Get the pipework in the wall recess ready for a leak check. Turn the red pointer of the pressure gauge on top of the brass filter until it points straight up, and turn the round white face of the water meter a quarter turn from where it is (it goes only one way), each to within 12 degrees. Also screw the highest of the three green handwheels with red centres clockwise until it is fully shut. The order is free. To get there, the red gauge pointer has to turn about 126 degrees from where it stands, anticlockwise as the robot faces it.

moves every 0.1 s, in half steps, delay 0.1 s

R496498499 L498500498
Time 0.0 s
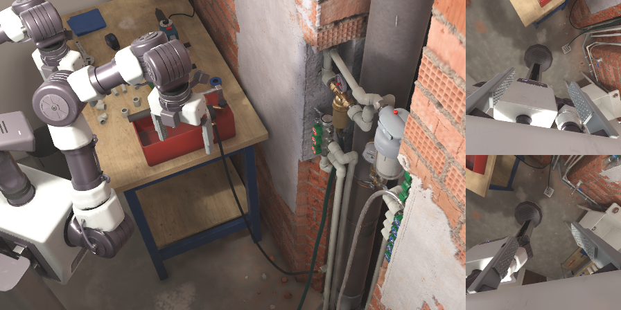C551 R458731444500600500592500461104e396698451 L383739492500600500592500461104e321698490

R498500498
R500502496498502500500
R503504494496504502500 L496498499
R507508491494506503500
R511512491492508503500
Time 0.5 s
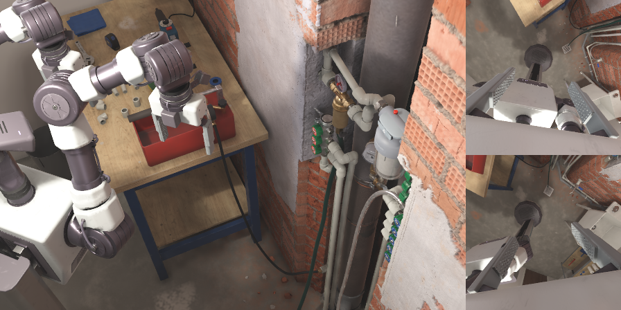C551 R459732443499600498592500460104e397699452 L383739492500600500592500461104e320698490

R515516488491510505500
R520520483487512506500
R524524479483514506500
R525528477481516508500
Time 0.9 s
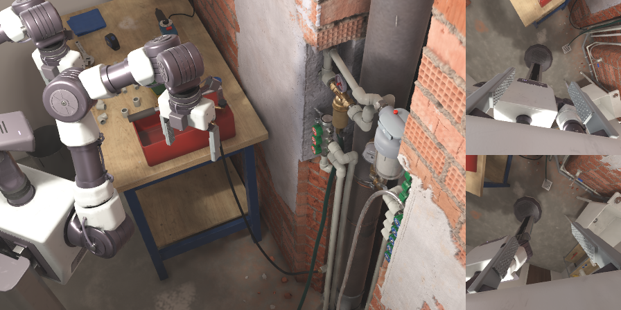C551 R463735441495599491588500453104e403700457 L383739492500600500592500461104e320698490

R527530472479520509500
R528532468475522509500e551522536
R530536462473524507500
R529536458469524508500
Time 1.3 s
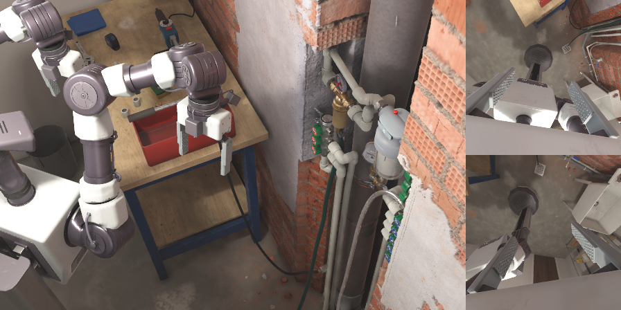C551 R469742436486596477581498442104e413704463 L383739492500600500592500461104e320698490

R528536452467526508500
R528536448463528509500e568548548
R527534444459530507500e570554546
R525528440456530505500e572562545
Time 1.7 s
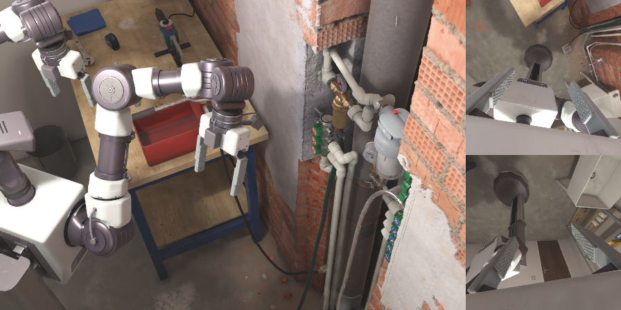C551 R475749426474587459570487429104e426713472 L383739492500600500592500461104e320698490

R520524435452530504500e576572545
R517518429448530504500e576580543
R513512428444530503500
R509502426442530501500
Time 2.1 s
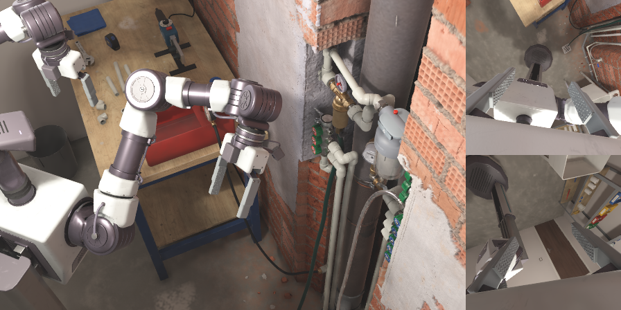C551 R480754412459566437553461424104e441728479 L383739492500600500592500461104e320698490

R505492427439528500500e580604526
R503482429436526500500e573610519
R500472434433524498500e570616511
R495458440429524497500e571626501
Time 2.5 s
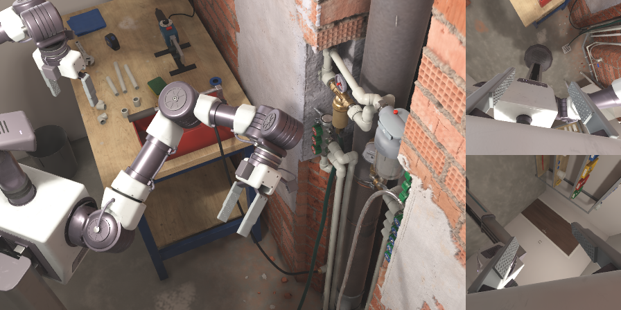C551 R482752398445535424540431440104e457749483 L383739492500600500592500461104e320698490

R492446451427520495500e567626490
R491434461423518496500e566634478
R491426475421514496500e558634467
R491418489419510496500e551630455
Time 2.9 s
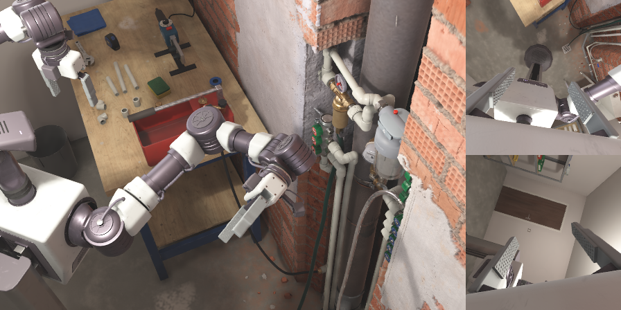C551 R481742390436501423532410472104e469773479 L383739492500600500592500461104e320698490

R493416505417506498500e546626446
R497416521417504500500e542620430
R502418532418502502500e540618416
R505422544418498502500e534610405
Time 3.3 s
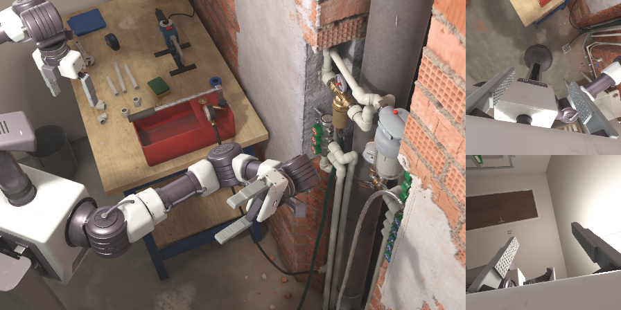C551 R481725392433461437531408524104e478796466 L383739492500600500592500461104e320698490

R509428555418496506500e528600398
R511430571418494508500e523586390
R513438585419492510500e518572385
R515444601419488512500e513558381
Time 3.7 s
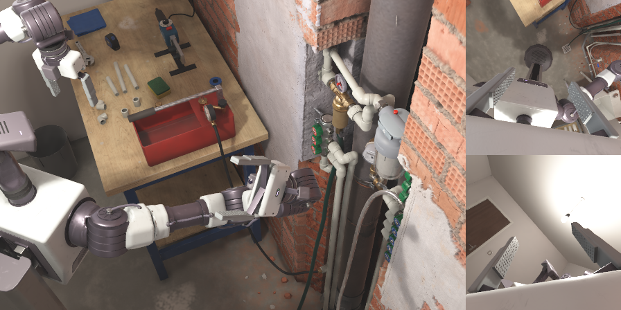C551 R484711404437430466533436570104e482814445 L383739492500600500592500461104e320698490

R516456615421486514500e509544380
R520468627424486518500e507528380 L496500499
R523484636424486520500e506514384
R528504646424486524500e502504391
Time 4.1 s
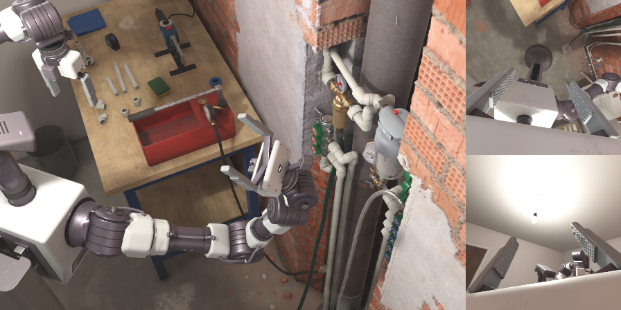C551 R489703431449415508528492596104e484820421 L383739492500600500592500461104e320698490

R536532657427486527500e498500404
R547566663427490531500e491502414
R555600662430494535500e487504425
R559626650434498534500e485504431
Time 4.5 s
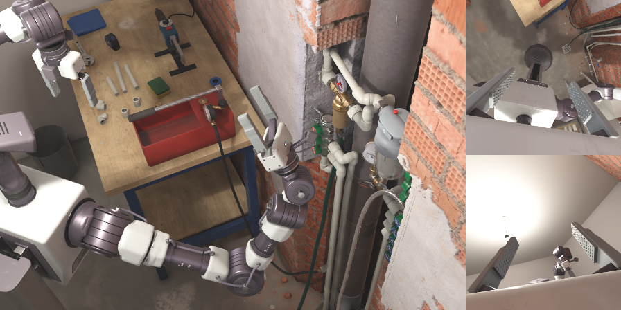C551 R497712459462417542518538591104e482820404 L383739492500600500592500461104e320698490

R564640627442506533500e484504434
R567636586451514528500e482502438
R571626552461522523500e480500440
R573612521468528518500e481496442
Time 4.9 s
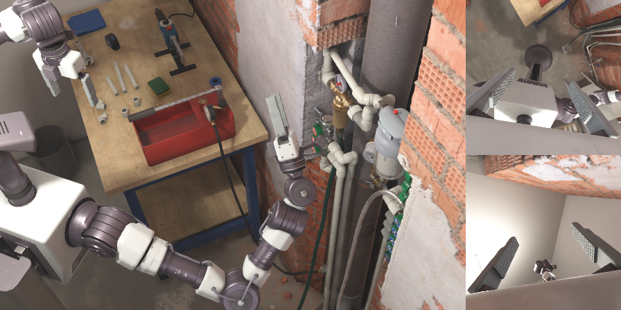C551 R511739482483433572509571569104e478821392 L384739493500600500592500461104e320698490

R573604503473530513500e481492442
R570600493475532509500e481490446
R565594488475530507500e484486450
R560590482475528507500e484484454
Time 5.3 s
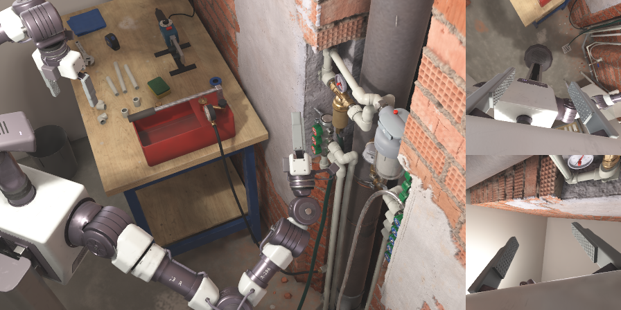C551 R528763482507448585515585550104e474820380 L383739492500600500592500461104e320698490

R558588479475528507500e484482456
R553584473476526505500e485480460
R548578468476524503500e487476461
R542570467476522501500e490474465
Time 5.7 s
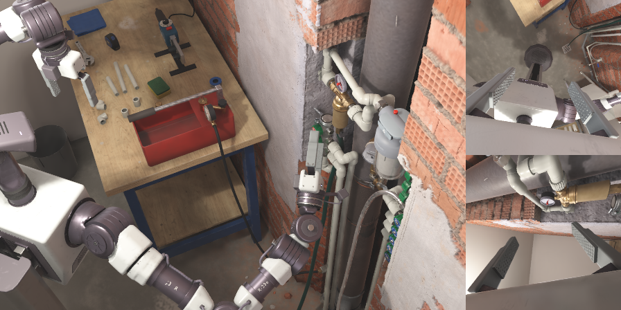C551 R538778478522462590519592535104e471816372 L383739492500600500592500461104e320698490

R538568465478522501500e490476467
R534562466480520500500e490476471
R532558464480520500500e491476475
R530548464480518500500e493476479
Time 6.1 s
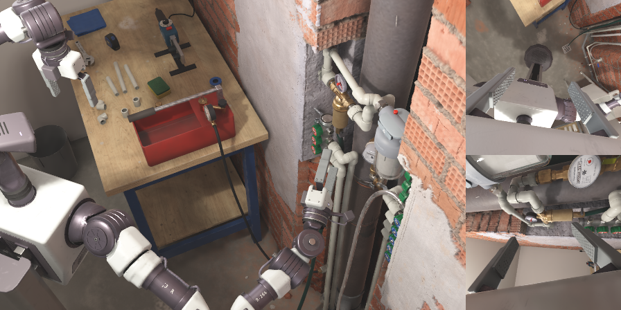C551 R546792471536476590522596517104e468811366 L383739492500600500592500461104e320698490

R524544465482516500500e494478481
R522540467484514500500e496480484
R518534469486512498500e496480486
R517530472486510498500e499478488
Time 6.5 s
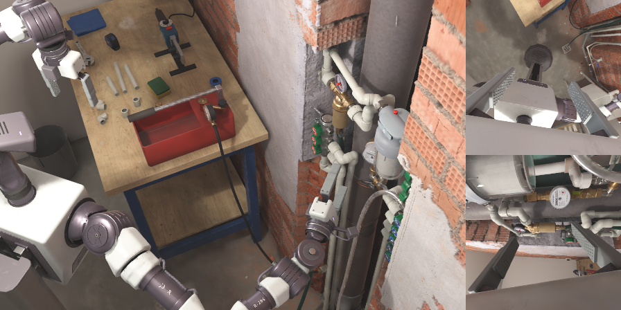C551 R551801464545487588523597503104e467807362 L383739492500600500592500461104e320698490

R513526474488510498500e499482490
R511520476490508499500e499484492
R508516481492506499500e499488494
R506512483494506499500e500490496
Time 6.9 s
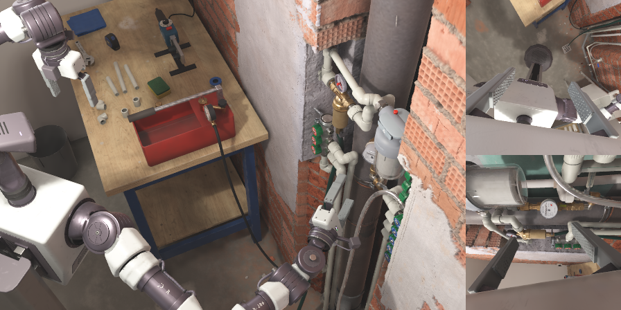C551 R555806459551494586524597493104e466803360 L383739492500600500592500461104e320698490

R502510488494504499500
R501506490
R499502494498502500500
hold
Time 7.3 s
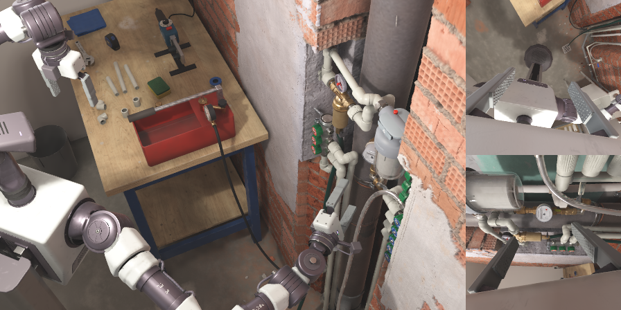C551 R556808457552496585524597490104e466803359 L383739492500600500592500461104e320698490

hold
hold
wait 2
R494496497
R494494497
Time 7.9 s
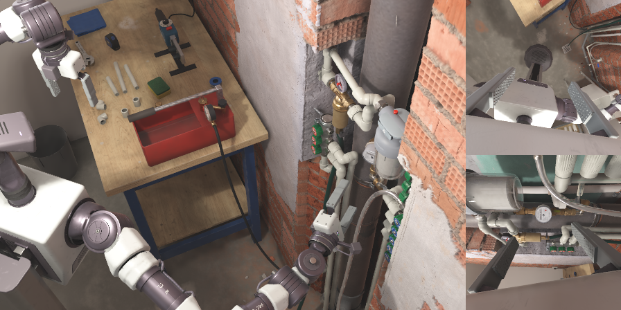C551 R556808457553496585524597490104e466803359 L383739492500600500592500461104e320698490

hold
hold
hold
R508496519500500500469
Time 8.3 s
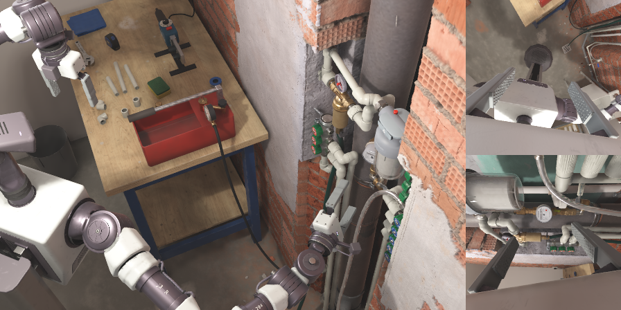C551 R556808457553496585524597490104e466803359 L383739492500600500592500461104e320698490

R523496539e529514539
R540494562e542526563
R547494573e548528577
R550494580
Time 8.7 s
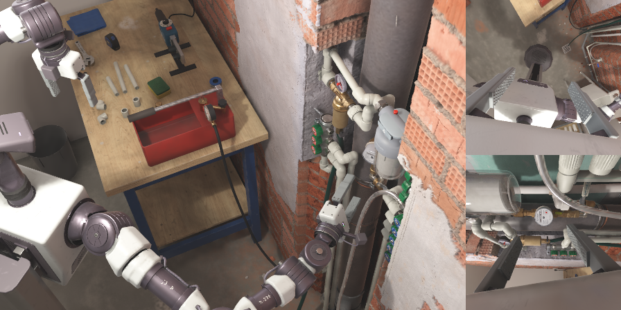C551 R563807468552496585524597490077e473806369 L383739492500600500592500461104e320698490

R548496579
R541492569
R533492556
R526494547
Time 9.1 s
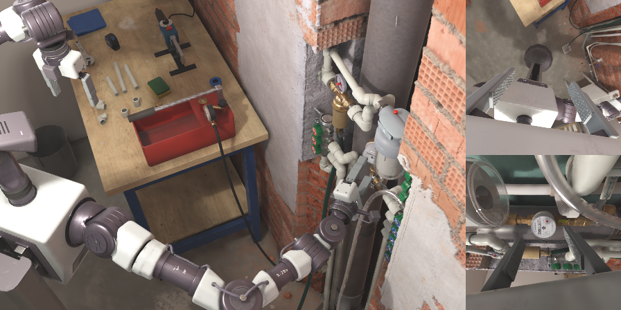C551 R572807482552496585524597490073e482802383 L384739493500600500592500461104e320698490

R523494537
R516494530500500500477
R508496519
R501498510
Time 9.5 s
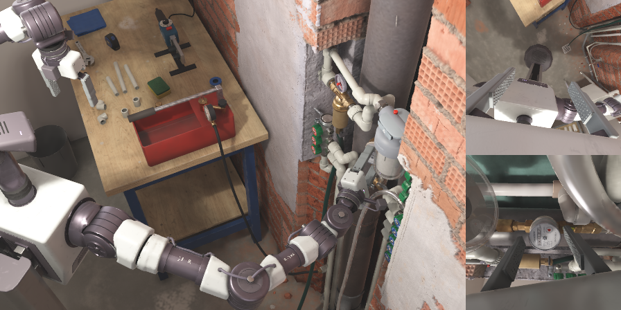C551 R577806489552496585524597490068e486802391 L383739492500600500592500461104e320698490

R496498502
hold
hold
hold
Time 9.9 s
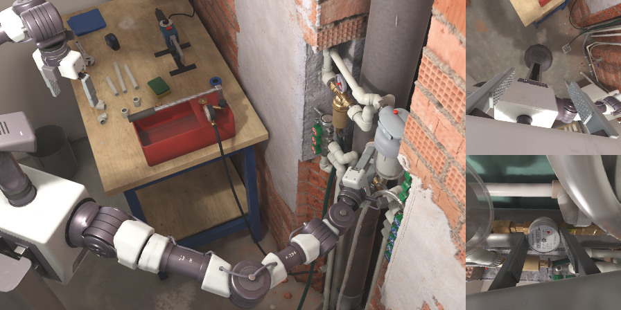C551 R577807489553496585524597490059e486802392 L384739492500600500592500461104e320698490

hold
hold
hold
R494494499485500476500
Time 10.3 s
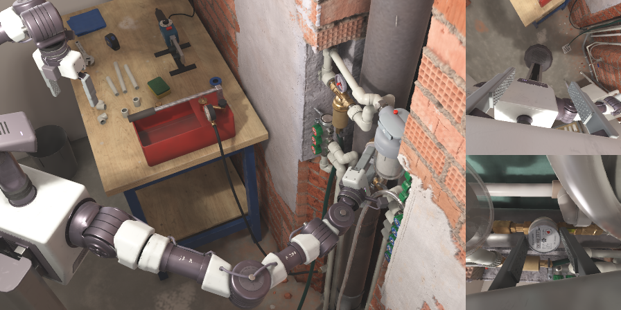C551 R577807489553496585524597490059e486802392 L384739492500600500592500461104e320698490

R494494499472502451500
R492494499457502427500
R492496499449504414500
R492496501444504408500
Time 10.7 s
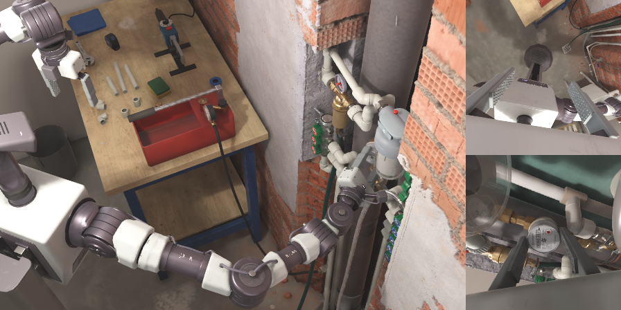C551 R577806489553496585566566463059e487799392 L383739492500600500592500461104e320698490

R492498501442504406500
R492498499442504406500
R494500499442504410500
R494500499450504422500
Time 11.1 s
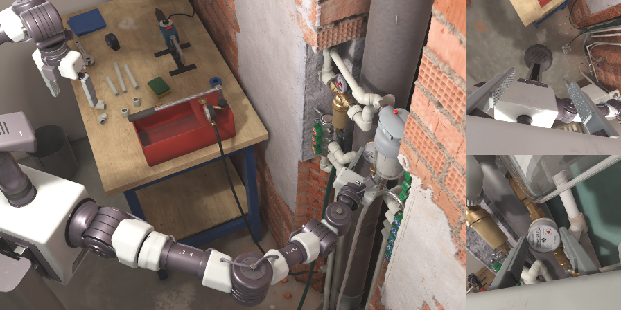C551 R577806490552496585585498448059e488795392 L383739492500600500592500461104e320698490

R494500499462504440500
R496500499478502467500
hold
hold
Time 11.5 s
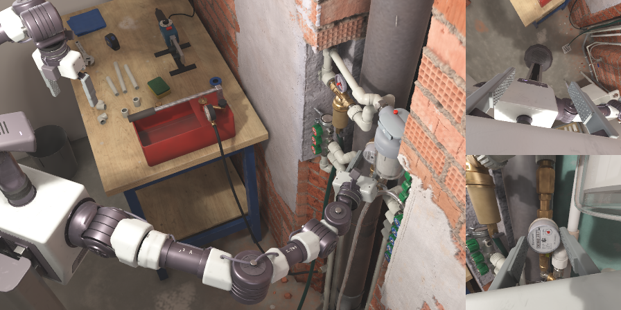C551 R576806490552496585582474449059e488794393 L383739492500600500592500461104e320698490

hold
R496500497498502500514
R493502493
R485500476
R473496459500502500479
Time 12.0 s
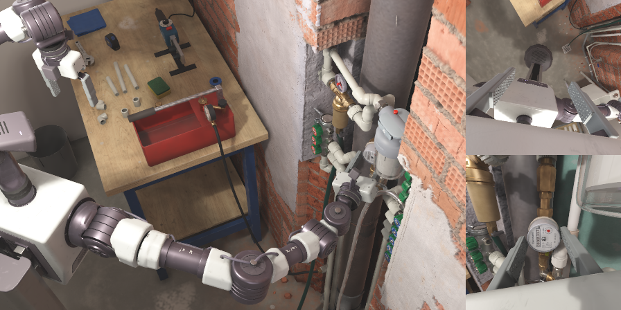C551 R576807489553496585581474448070e488791391 L384739492500600500592500461104e320698490

R448500456498504498500e503396494 Le506502501
R428504469496508497500
R417508496491518493500
R415514529487526490500
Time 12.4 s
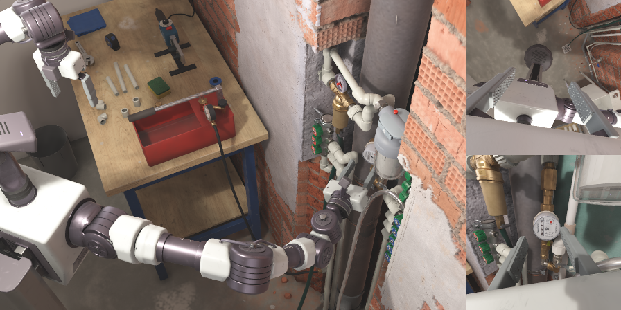C551 R566808482556498583579471445052e488770392 L383739492500600500592500461104e320698490

R411518549484530488500
R412520555482532488500
R420520550484530488500
R427516545484528488500
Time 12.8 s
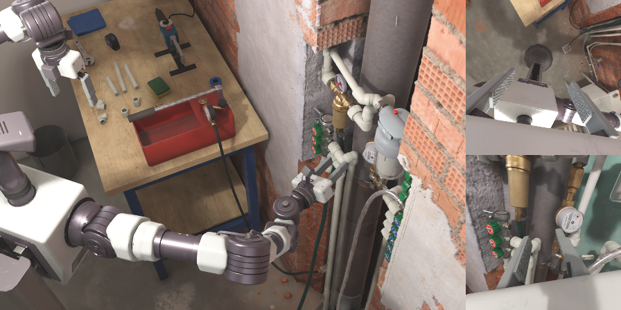C551 R548813494574501567561458433045e488780391 L383739493500600500592500461104e320698490

R436512548484526488500
R437512562484526488500
R439516578485526490500
R440520586485526490500
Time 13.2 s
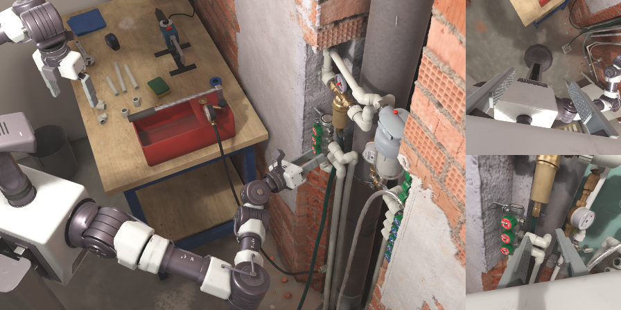C551 R538816503584502554547448428045e481824404 L384739491499600500592501461104e320698490

R446520581484526488500
R454516568486524488500e424576663
R472510548489518491500e430552620 L497498492
R498506529493512495500e454528568
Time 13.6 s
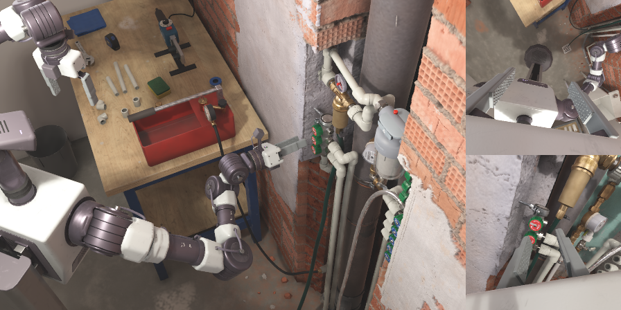C551 R529820521592501538531438428045e467841437 L383739493500600500592500461104e320698490

R513502510e483508528
R513500504
hold
L494500503
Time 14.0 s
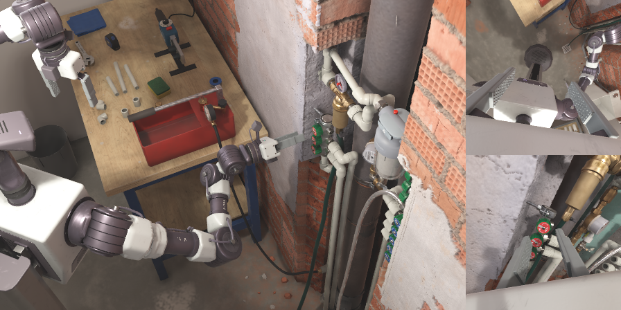C551 R531820522593500536528437428045e465842440 L384739492499600500592501461104e320698489

R496496500
R496496499
hold
hold
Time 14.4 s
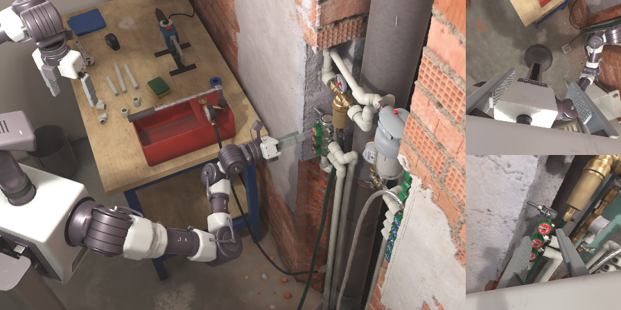C551 R531820523593500536528437428045e465842440 L383739493500600500592500461104e320698490

hold
R498498496
R498498496
hold
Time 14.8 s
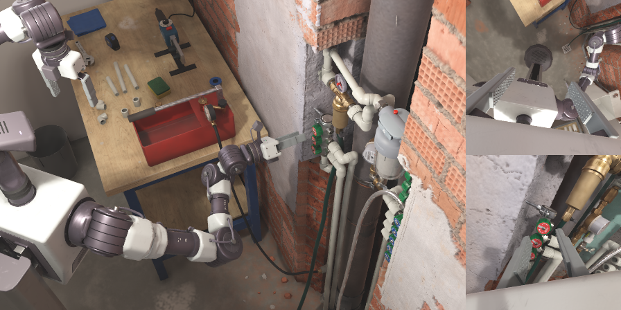C551 R531820522593500536528437428045e465842440 L383739492500600500592500461104e320698490

hold
hold
R515498504
R532498512502498500500
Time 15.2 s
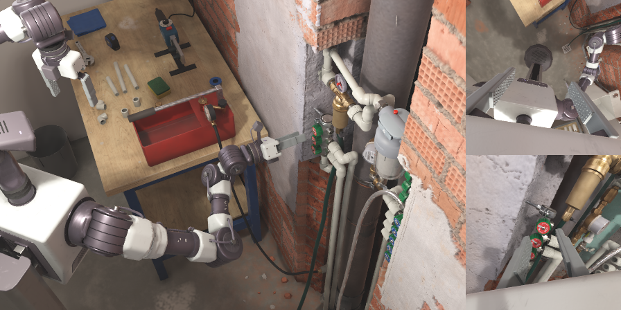C551 R531820522593500536528437428045e465842440 L383739492500600500592500461104e320698490

R542496517
R538498515
R532498512
R521496509500498500479
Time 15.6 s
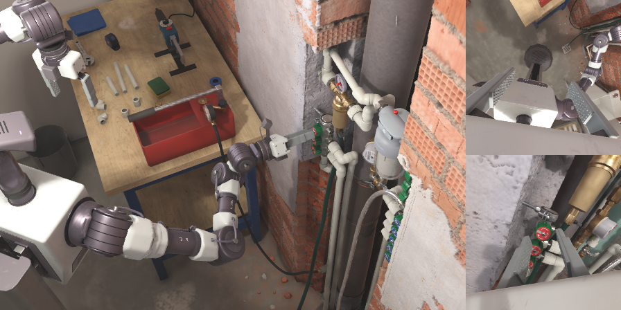C551 R541821526593500537529437428045e468839440 L384739492500600500592500461104e320698490

R511496507
R504496501
hold
hold
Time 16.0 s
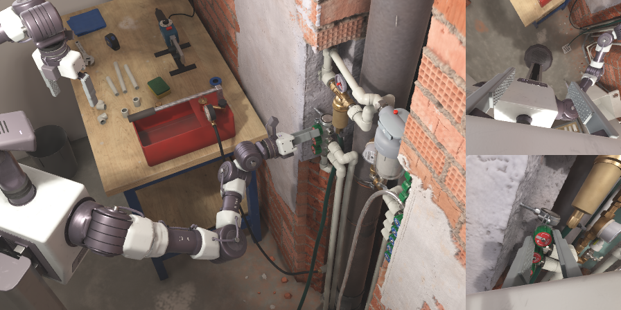C551 R543820527593500537529437428035e468839440 L383739492500600500592500461104e320698490

hold
hold
hold
R498496498523500509500
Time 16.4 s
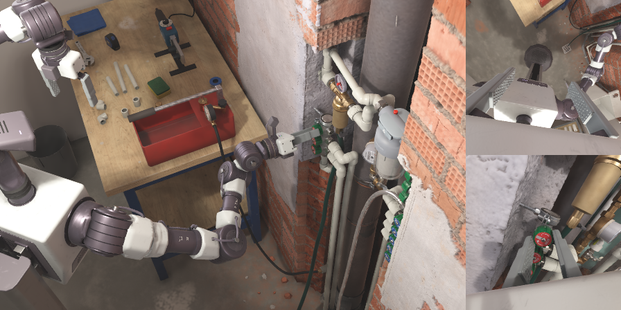C551 R543820527593500537529437428035e468839440 L383739492500600500592500461104e320698490

R498496500549500520500
R498496500574500531500
R498496498587500535500
R498496498594500539500e464526521
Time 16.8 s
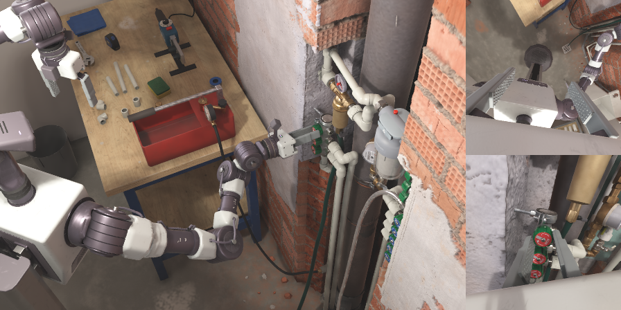C551 R543820527593500537536470412034e463843443 L383739492500600500592500461104e320698490

R498496498596500538500
R500496498583500534500
R500496498564500526500
R500496498536500516500
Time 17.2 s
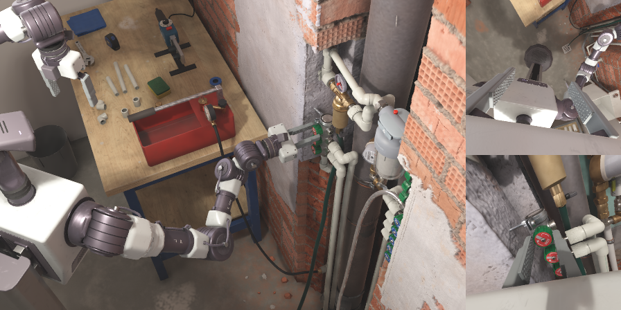C551 R543820527593500537535536413034e456847447 L383739492500600500592500461104e320698490

R500496498517500506500
hold
hold
hold
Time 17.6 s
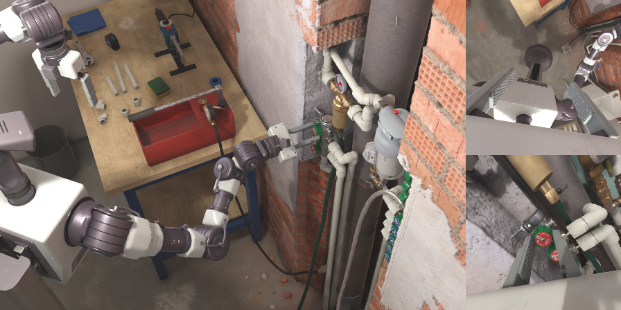C551 R543820527593500537534542416034e455848447 L383739492500600500592500461104e320698490

R498498498500500500500
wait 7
R498496498498500498510
R500496498489500495500
R498496498457500481500
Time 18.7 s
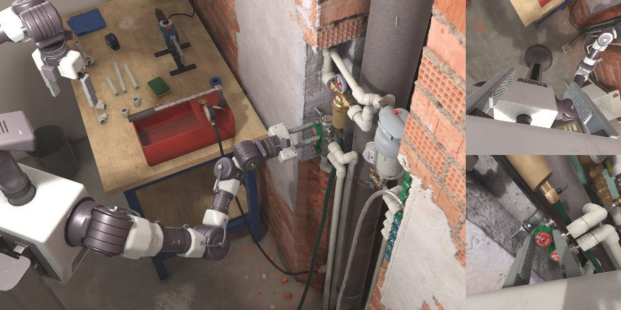C551 R543820527593500537534541415039e456848447 L383739492500600500592500461104e320698490

R496496499423500467500
R496496499400500458500
R498496498396500457500
R498498498404500460500
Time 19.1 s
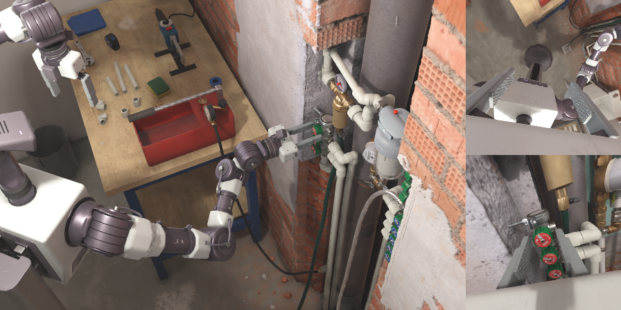C551 R543820527593500537537485408045e463843443 L383739492500600500592500461104e320698490

R498498498421500468480
R496498499449500478500
hold
R496498499504500501500
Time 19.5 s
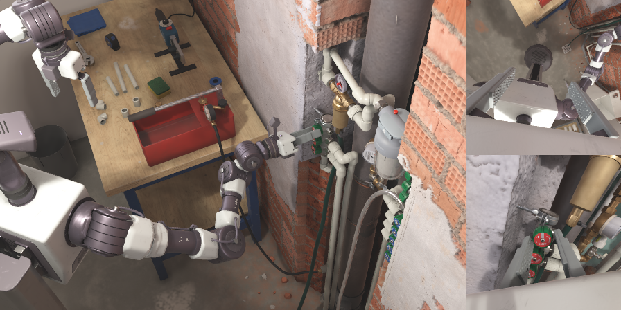C551 R543820527593500537529439427035e468839440 L383739492500600500592500461104e320698490

R496496499523500509500e495504507
R496496499551500522500
R496496499577500533500
R496496499594500539500
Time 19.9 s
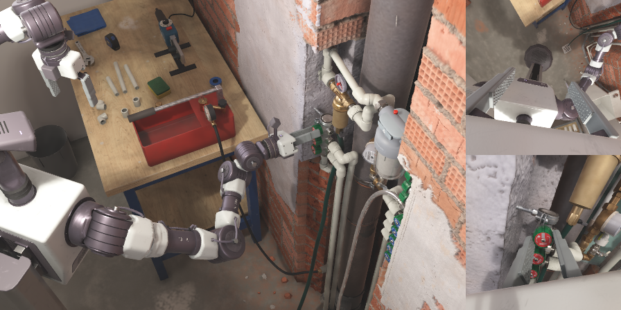C551 R543820527593500537534459416035e465842442 L383739492500600500592500461104e320698490

R496496499602500542500
R496496499596500540500
R496496497585500536500e464520521
R496496497553500522500
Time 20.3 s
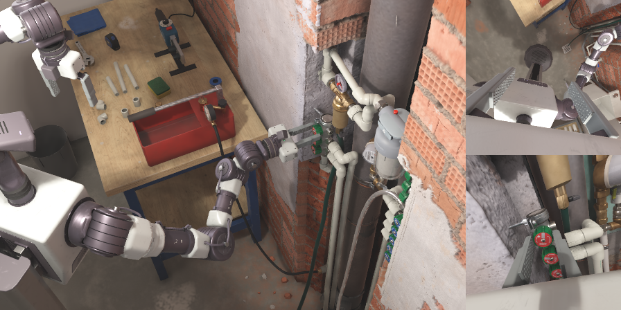C551 R543820527593500537535532412034e457847447 L383739492500600500592500461104e320698490

hold
hold
hold
R496496497500500500510
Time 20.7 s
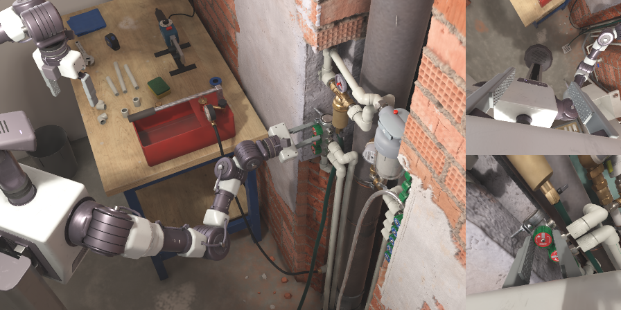C551 R543820527593500537534542416034e456848447 L383739492500600500592500461104e320698490

R496496497491500495500
R496496499460500483500
R498498498423500467500
R498496498400500458500
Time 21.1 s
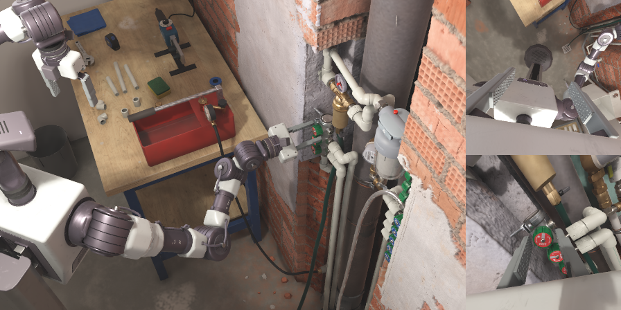C551 R543820527593500537537514408045e459846445 L383739492500600500592500461104e320698490

R498498498396500457500
R498498498404500460500
R498498498421500468480
R496496499449500478500
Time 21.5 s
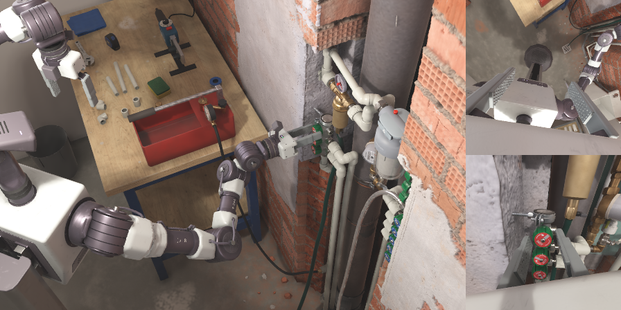C551 R543820526593500537533453418045e467840441 L383739492500600500592500461104e320698490

hold
R496498499504500501500
R496496499523500509500e495504507
R496496499551500522500
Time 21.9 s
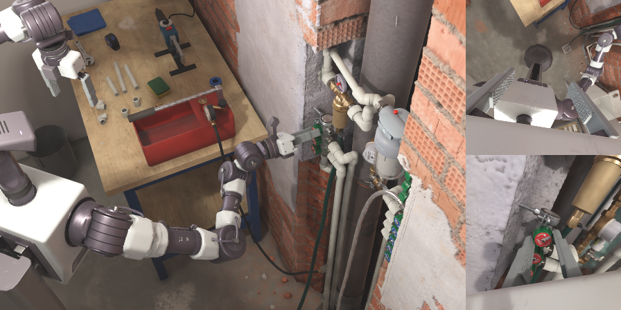C551 R543820527593500538530441425035e467840440 L383739492500600500592500461104e320698490

R496496499577500533500
R496496499594500539500
R496496499600500542500
R496496499596500540500
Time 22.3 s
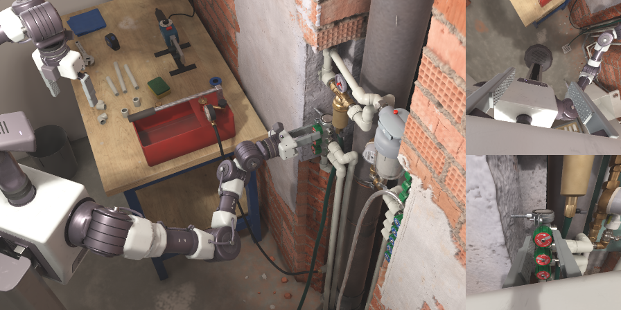C551 R543820527593500537537500407034e460845444 L383739492500600500592500461104e320698490

R496496497585500536500e464520521
R496496497553500522500
hold
R498496496513500504500
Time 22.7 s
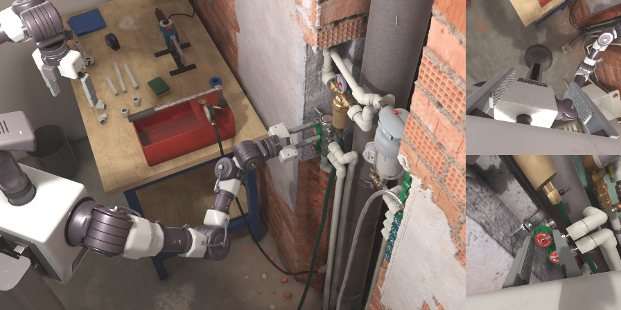C551 R543820527593500537535538414035e456847447 L383739493500600500592500461104e320698490

hold
hold
hold
R496496497510500503511
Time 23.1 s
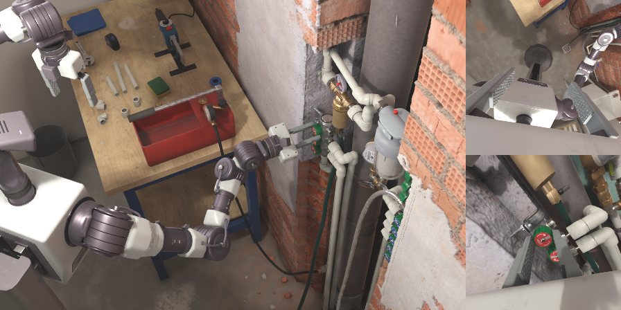C551 R543820527593500537535538414034e456847447 L383739492500600500592500461104e320698490

R491496495
R472496487
R453494480504498503477
R440484473496500499500
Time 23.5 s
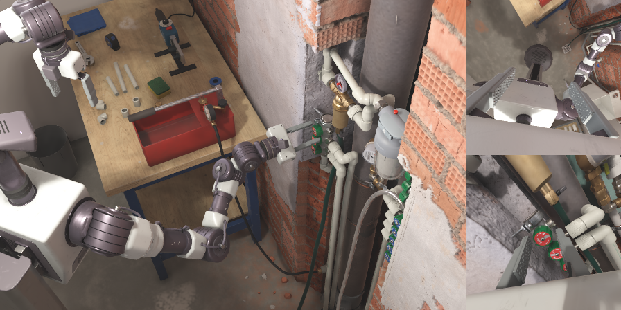C551 R539820525593500538534542416045e454850445 L384739492499600500592500461104e320698490

R442468471487500496500
R460450473477500491500
R487432477470500486500
R501422480466500484500
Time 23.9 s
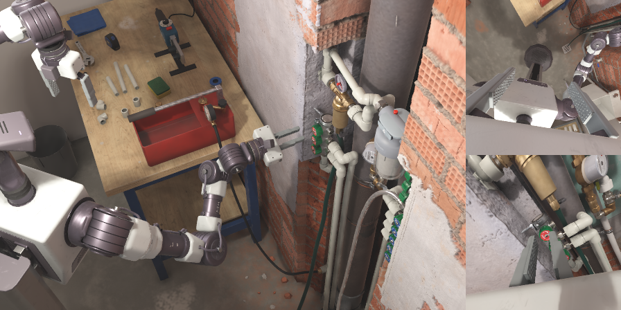C551 R532810519593500538537525411016e455849444 L383739492500600500592500461104e320698490

R504420481464500484500
R504418481462502485500
R501420480464502484500e539454521
R501418480464500484500
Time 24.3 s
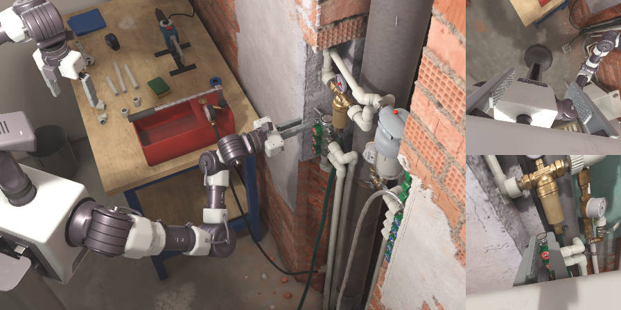C551 R533794516593500538538498407016e462842448 L383739492500600500592500461104e320698490

R501420480464500484500
R503418479464500484500e519456538
R506416481464500484500e501460556
R510412483464500484500e491460570
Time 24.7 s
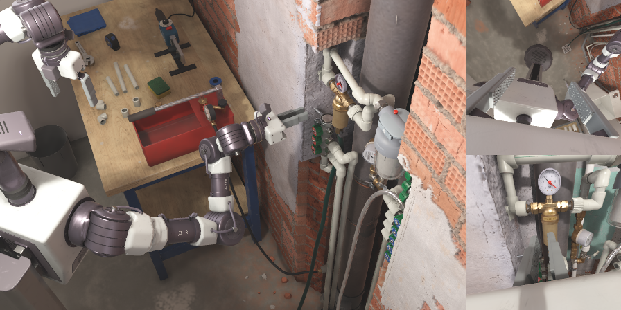C551 R534781512593500538537475410016e467833454 L383739492500600500592500461104e320698490

R512410482466502484500e487452574
R514418484468502486500e494450561
R515432488474500489500e507450537
R520456496483500494500
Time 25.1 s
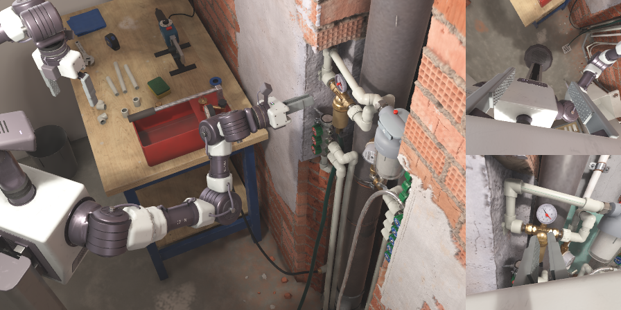C551 R538765510593500538533453418016e466823466 L383739493500600500592500461104e320698490

R524476501
R519490504
R506496503500500498500
hold
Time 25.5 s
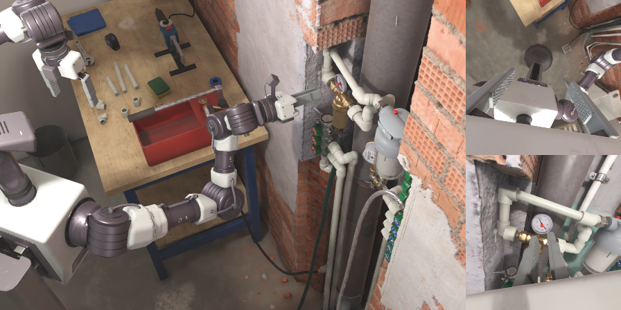C551 R543762511593501537533450420016e468821466 L384739492499600500592501461104e320698490

R494496499
hold
hold
hold
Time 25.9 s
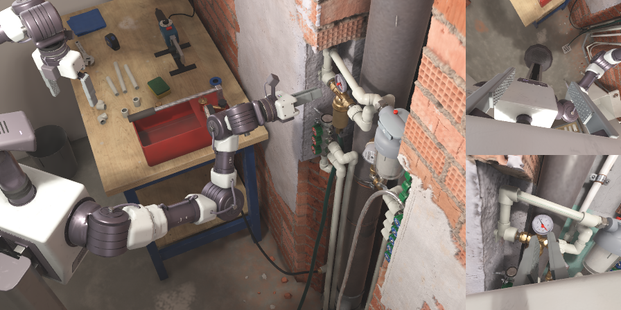C551 R542762511593500537533450420016e468821466 L383739492500600500592500461104e320698490

hold
hold
R492496501
hold
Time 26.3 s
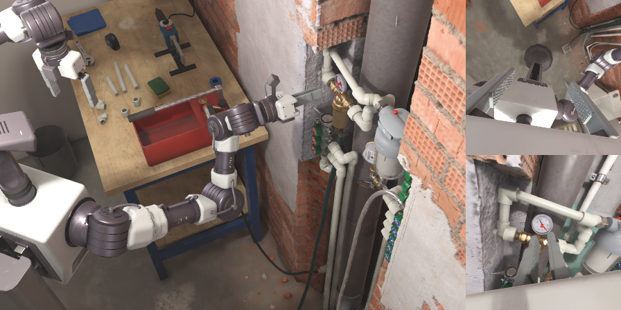C551 R542762511593500537533450420016e468821466 L383739492500600500592500461104e320698490

hold
hold
hold
R515496506
R532494516502500500500
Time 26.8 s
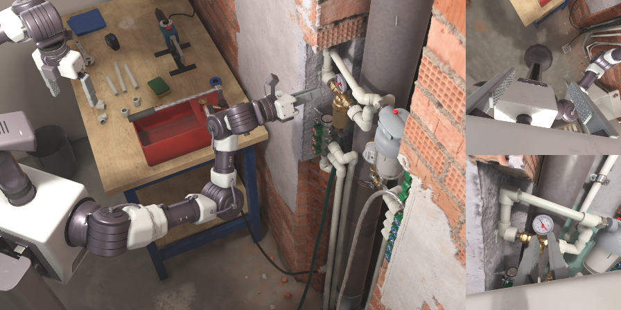C551 R542762511593500537533450420016e467821466 L383739492500600500592500461104e320698490

R543496523
R541496523
R535496520
R526494513
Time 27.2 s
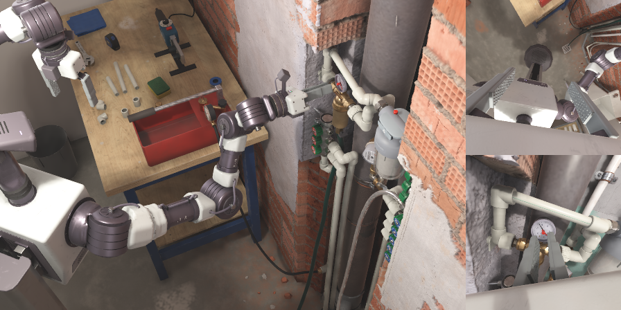C551 R552762515593501537533450420016e466820469 L383739492500600500592500461104e320698490

R515494506
R506496503500500500484
R502498502
R500496500
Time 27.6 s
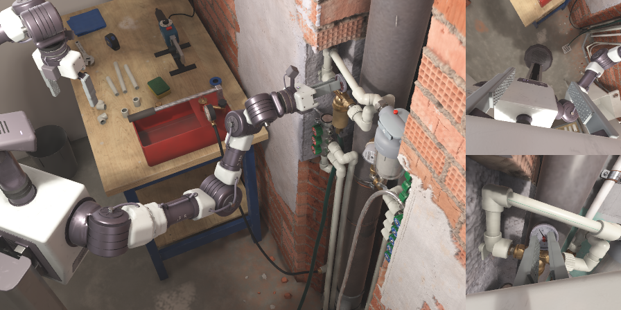C551 R555762517593501537533450420007e466819469 L383739492500600500592500461104e320698490

hold
hold
hold
hold
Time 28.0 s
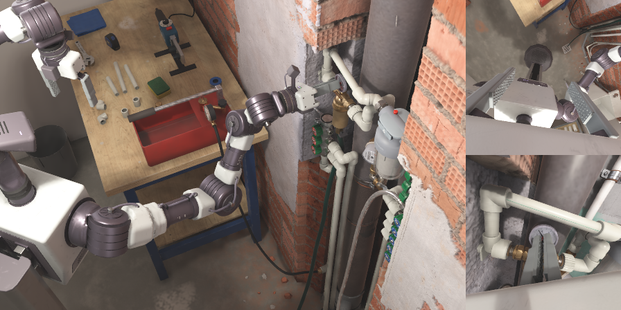C551 R555762517593500537532450420005e466819469 L383739492500600500592500461104e320698490

R496498500476500489500
R496498500451500478500
R496498500425500467500
R496498500413500463500
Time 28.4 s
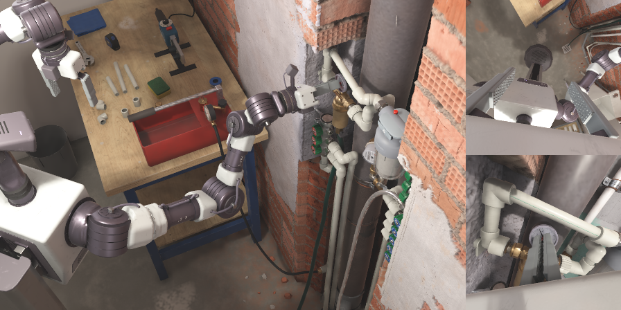C551 R555762517593500537525427437005e471819463 L383739492500600500592500461104e320698490

R498498500404500460500
R498496498402500458500
R498496498404500458500
R498496498402500458500
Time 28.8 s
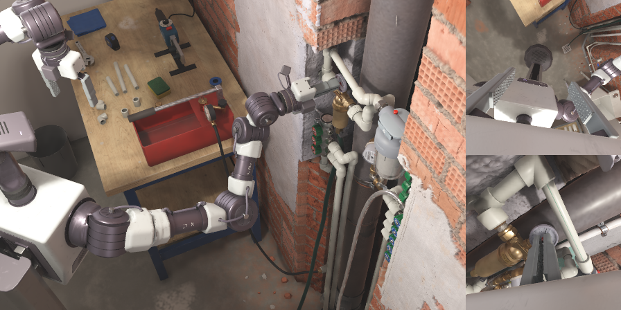C551 R555762517593500537505401488005e481814449 L383739492500600500592500461104e320698490

R496494499404500460500
R496494500404500460500
R496494500404500458500
R496492500406500459500
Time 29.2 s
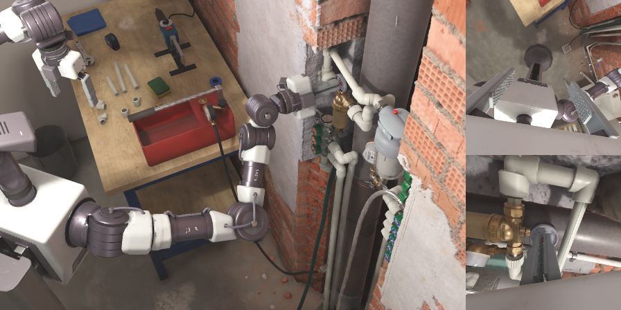C551 R556762517593500537480416551005e487806437 L384739492500600500592500461104e320698490

R496492500419500466500
R496492500438500473500
R496492500464500484500
hold
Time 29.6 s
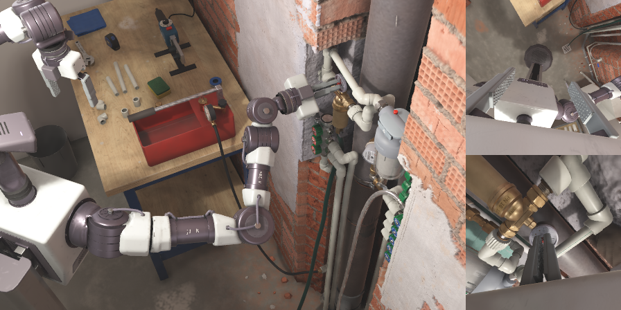C551 R556762517593500537467458584005e490800431 L383739492500600500592500461104e320698490

R496492500
hold
hold
R494492501502498498510
R492492499502498498509
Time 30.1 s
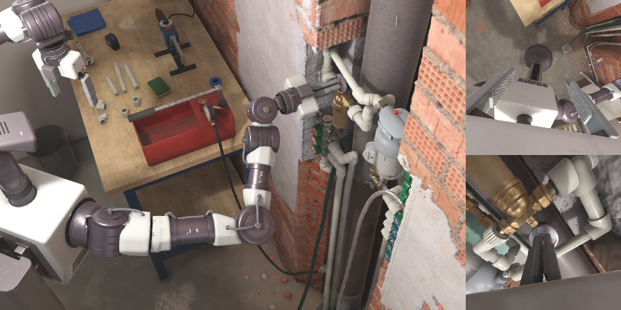C551 R556762517593500537466461586005e490800431 L383739492500600500592500461104e320698490

R481496492
R468496486500500500540
R449496476500500500540
R432496468500502500540
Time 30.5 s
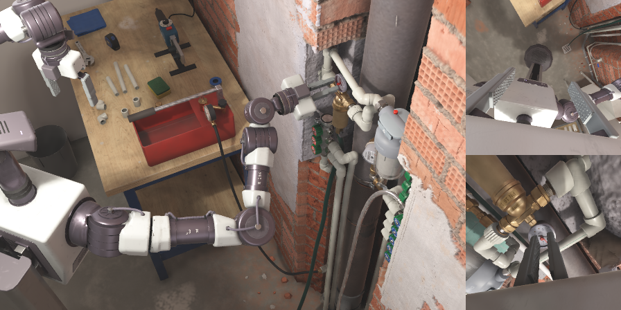C551 R550762515593499538465461585023e490800428 L383739492500600500592500461104e320698490

R415498464500502500540
R409496463500500500540
R411496463500500500540
R417498466500500502540e507464475
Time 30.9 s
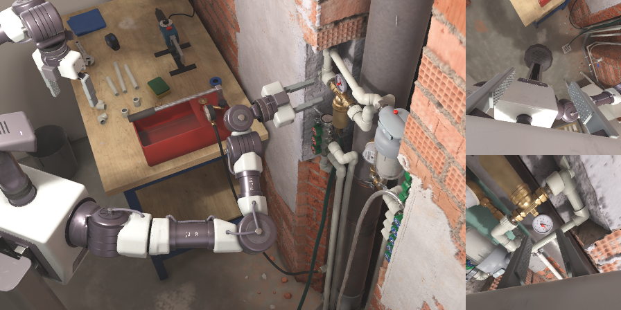C551 R536761509593499537465461585054e492795420 L383739492500600500592500461104e320698490

R432498470500500502540e502470484
R449500478500500500537e502484488
R470498488
hold
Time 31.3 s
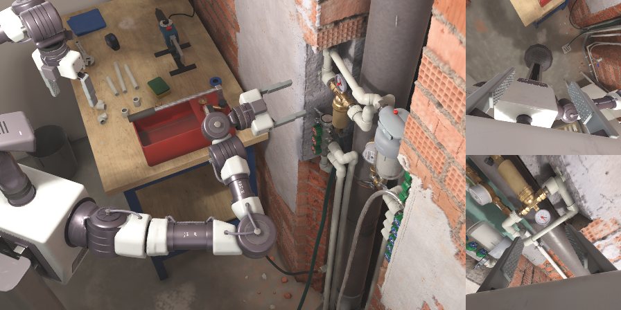C551 R524762504593499537465461585090e492790417 L383739492500600500592500461104e320698490

hold
R496498499
hold
hold
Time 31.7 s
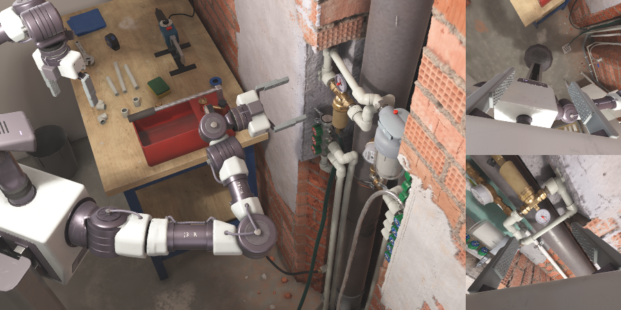C551 R523762504593499537466461585104e492791417 L383739492500600500592500461104e320698490

hold
hold
hold
hold
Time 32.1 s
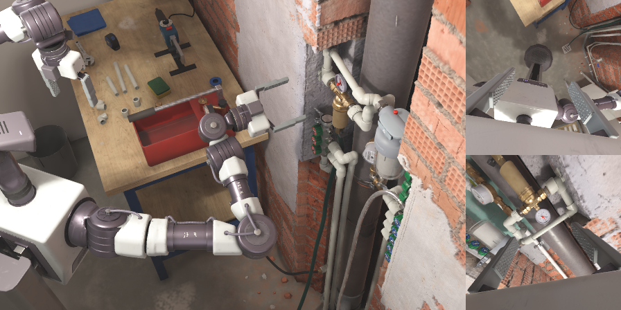C551 R523762504593499537466461585104e492791417 L383739492500600500592500461104e320698490

hold
hold
hold
hold
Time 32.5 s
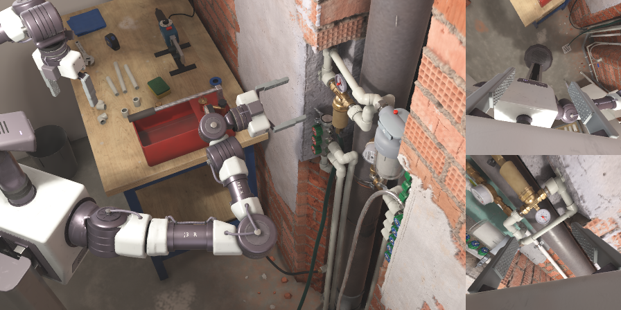C551 R523762504593499537466461585104e492791417 L383739492500600500592500461104e320698490

done
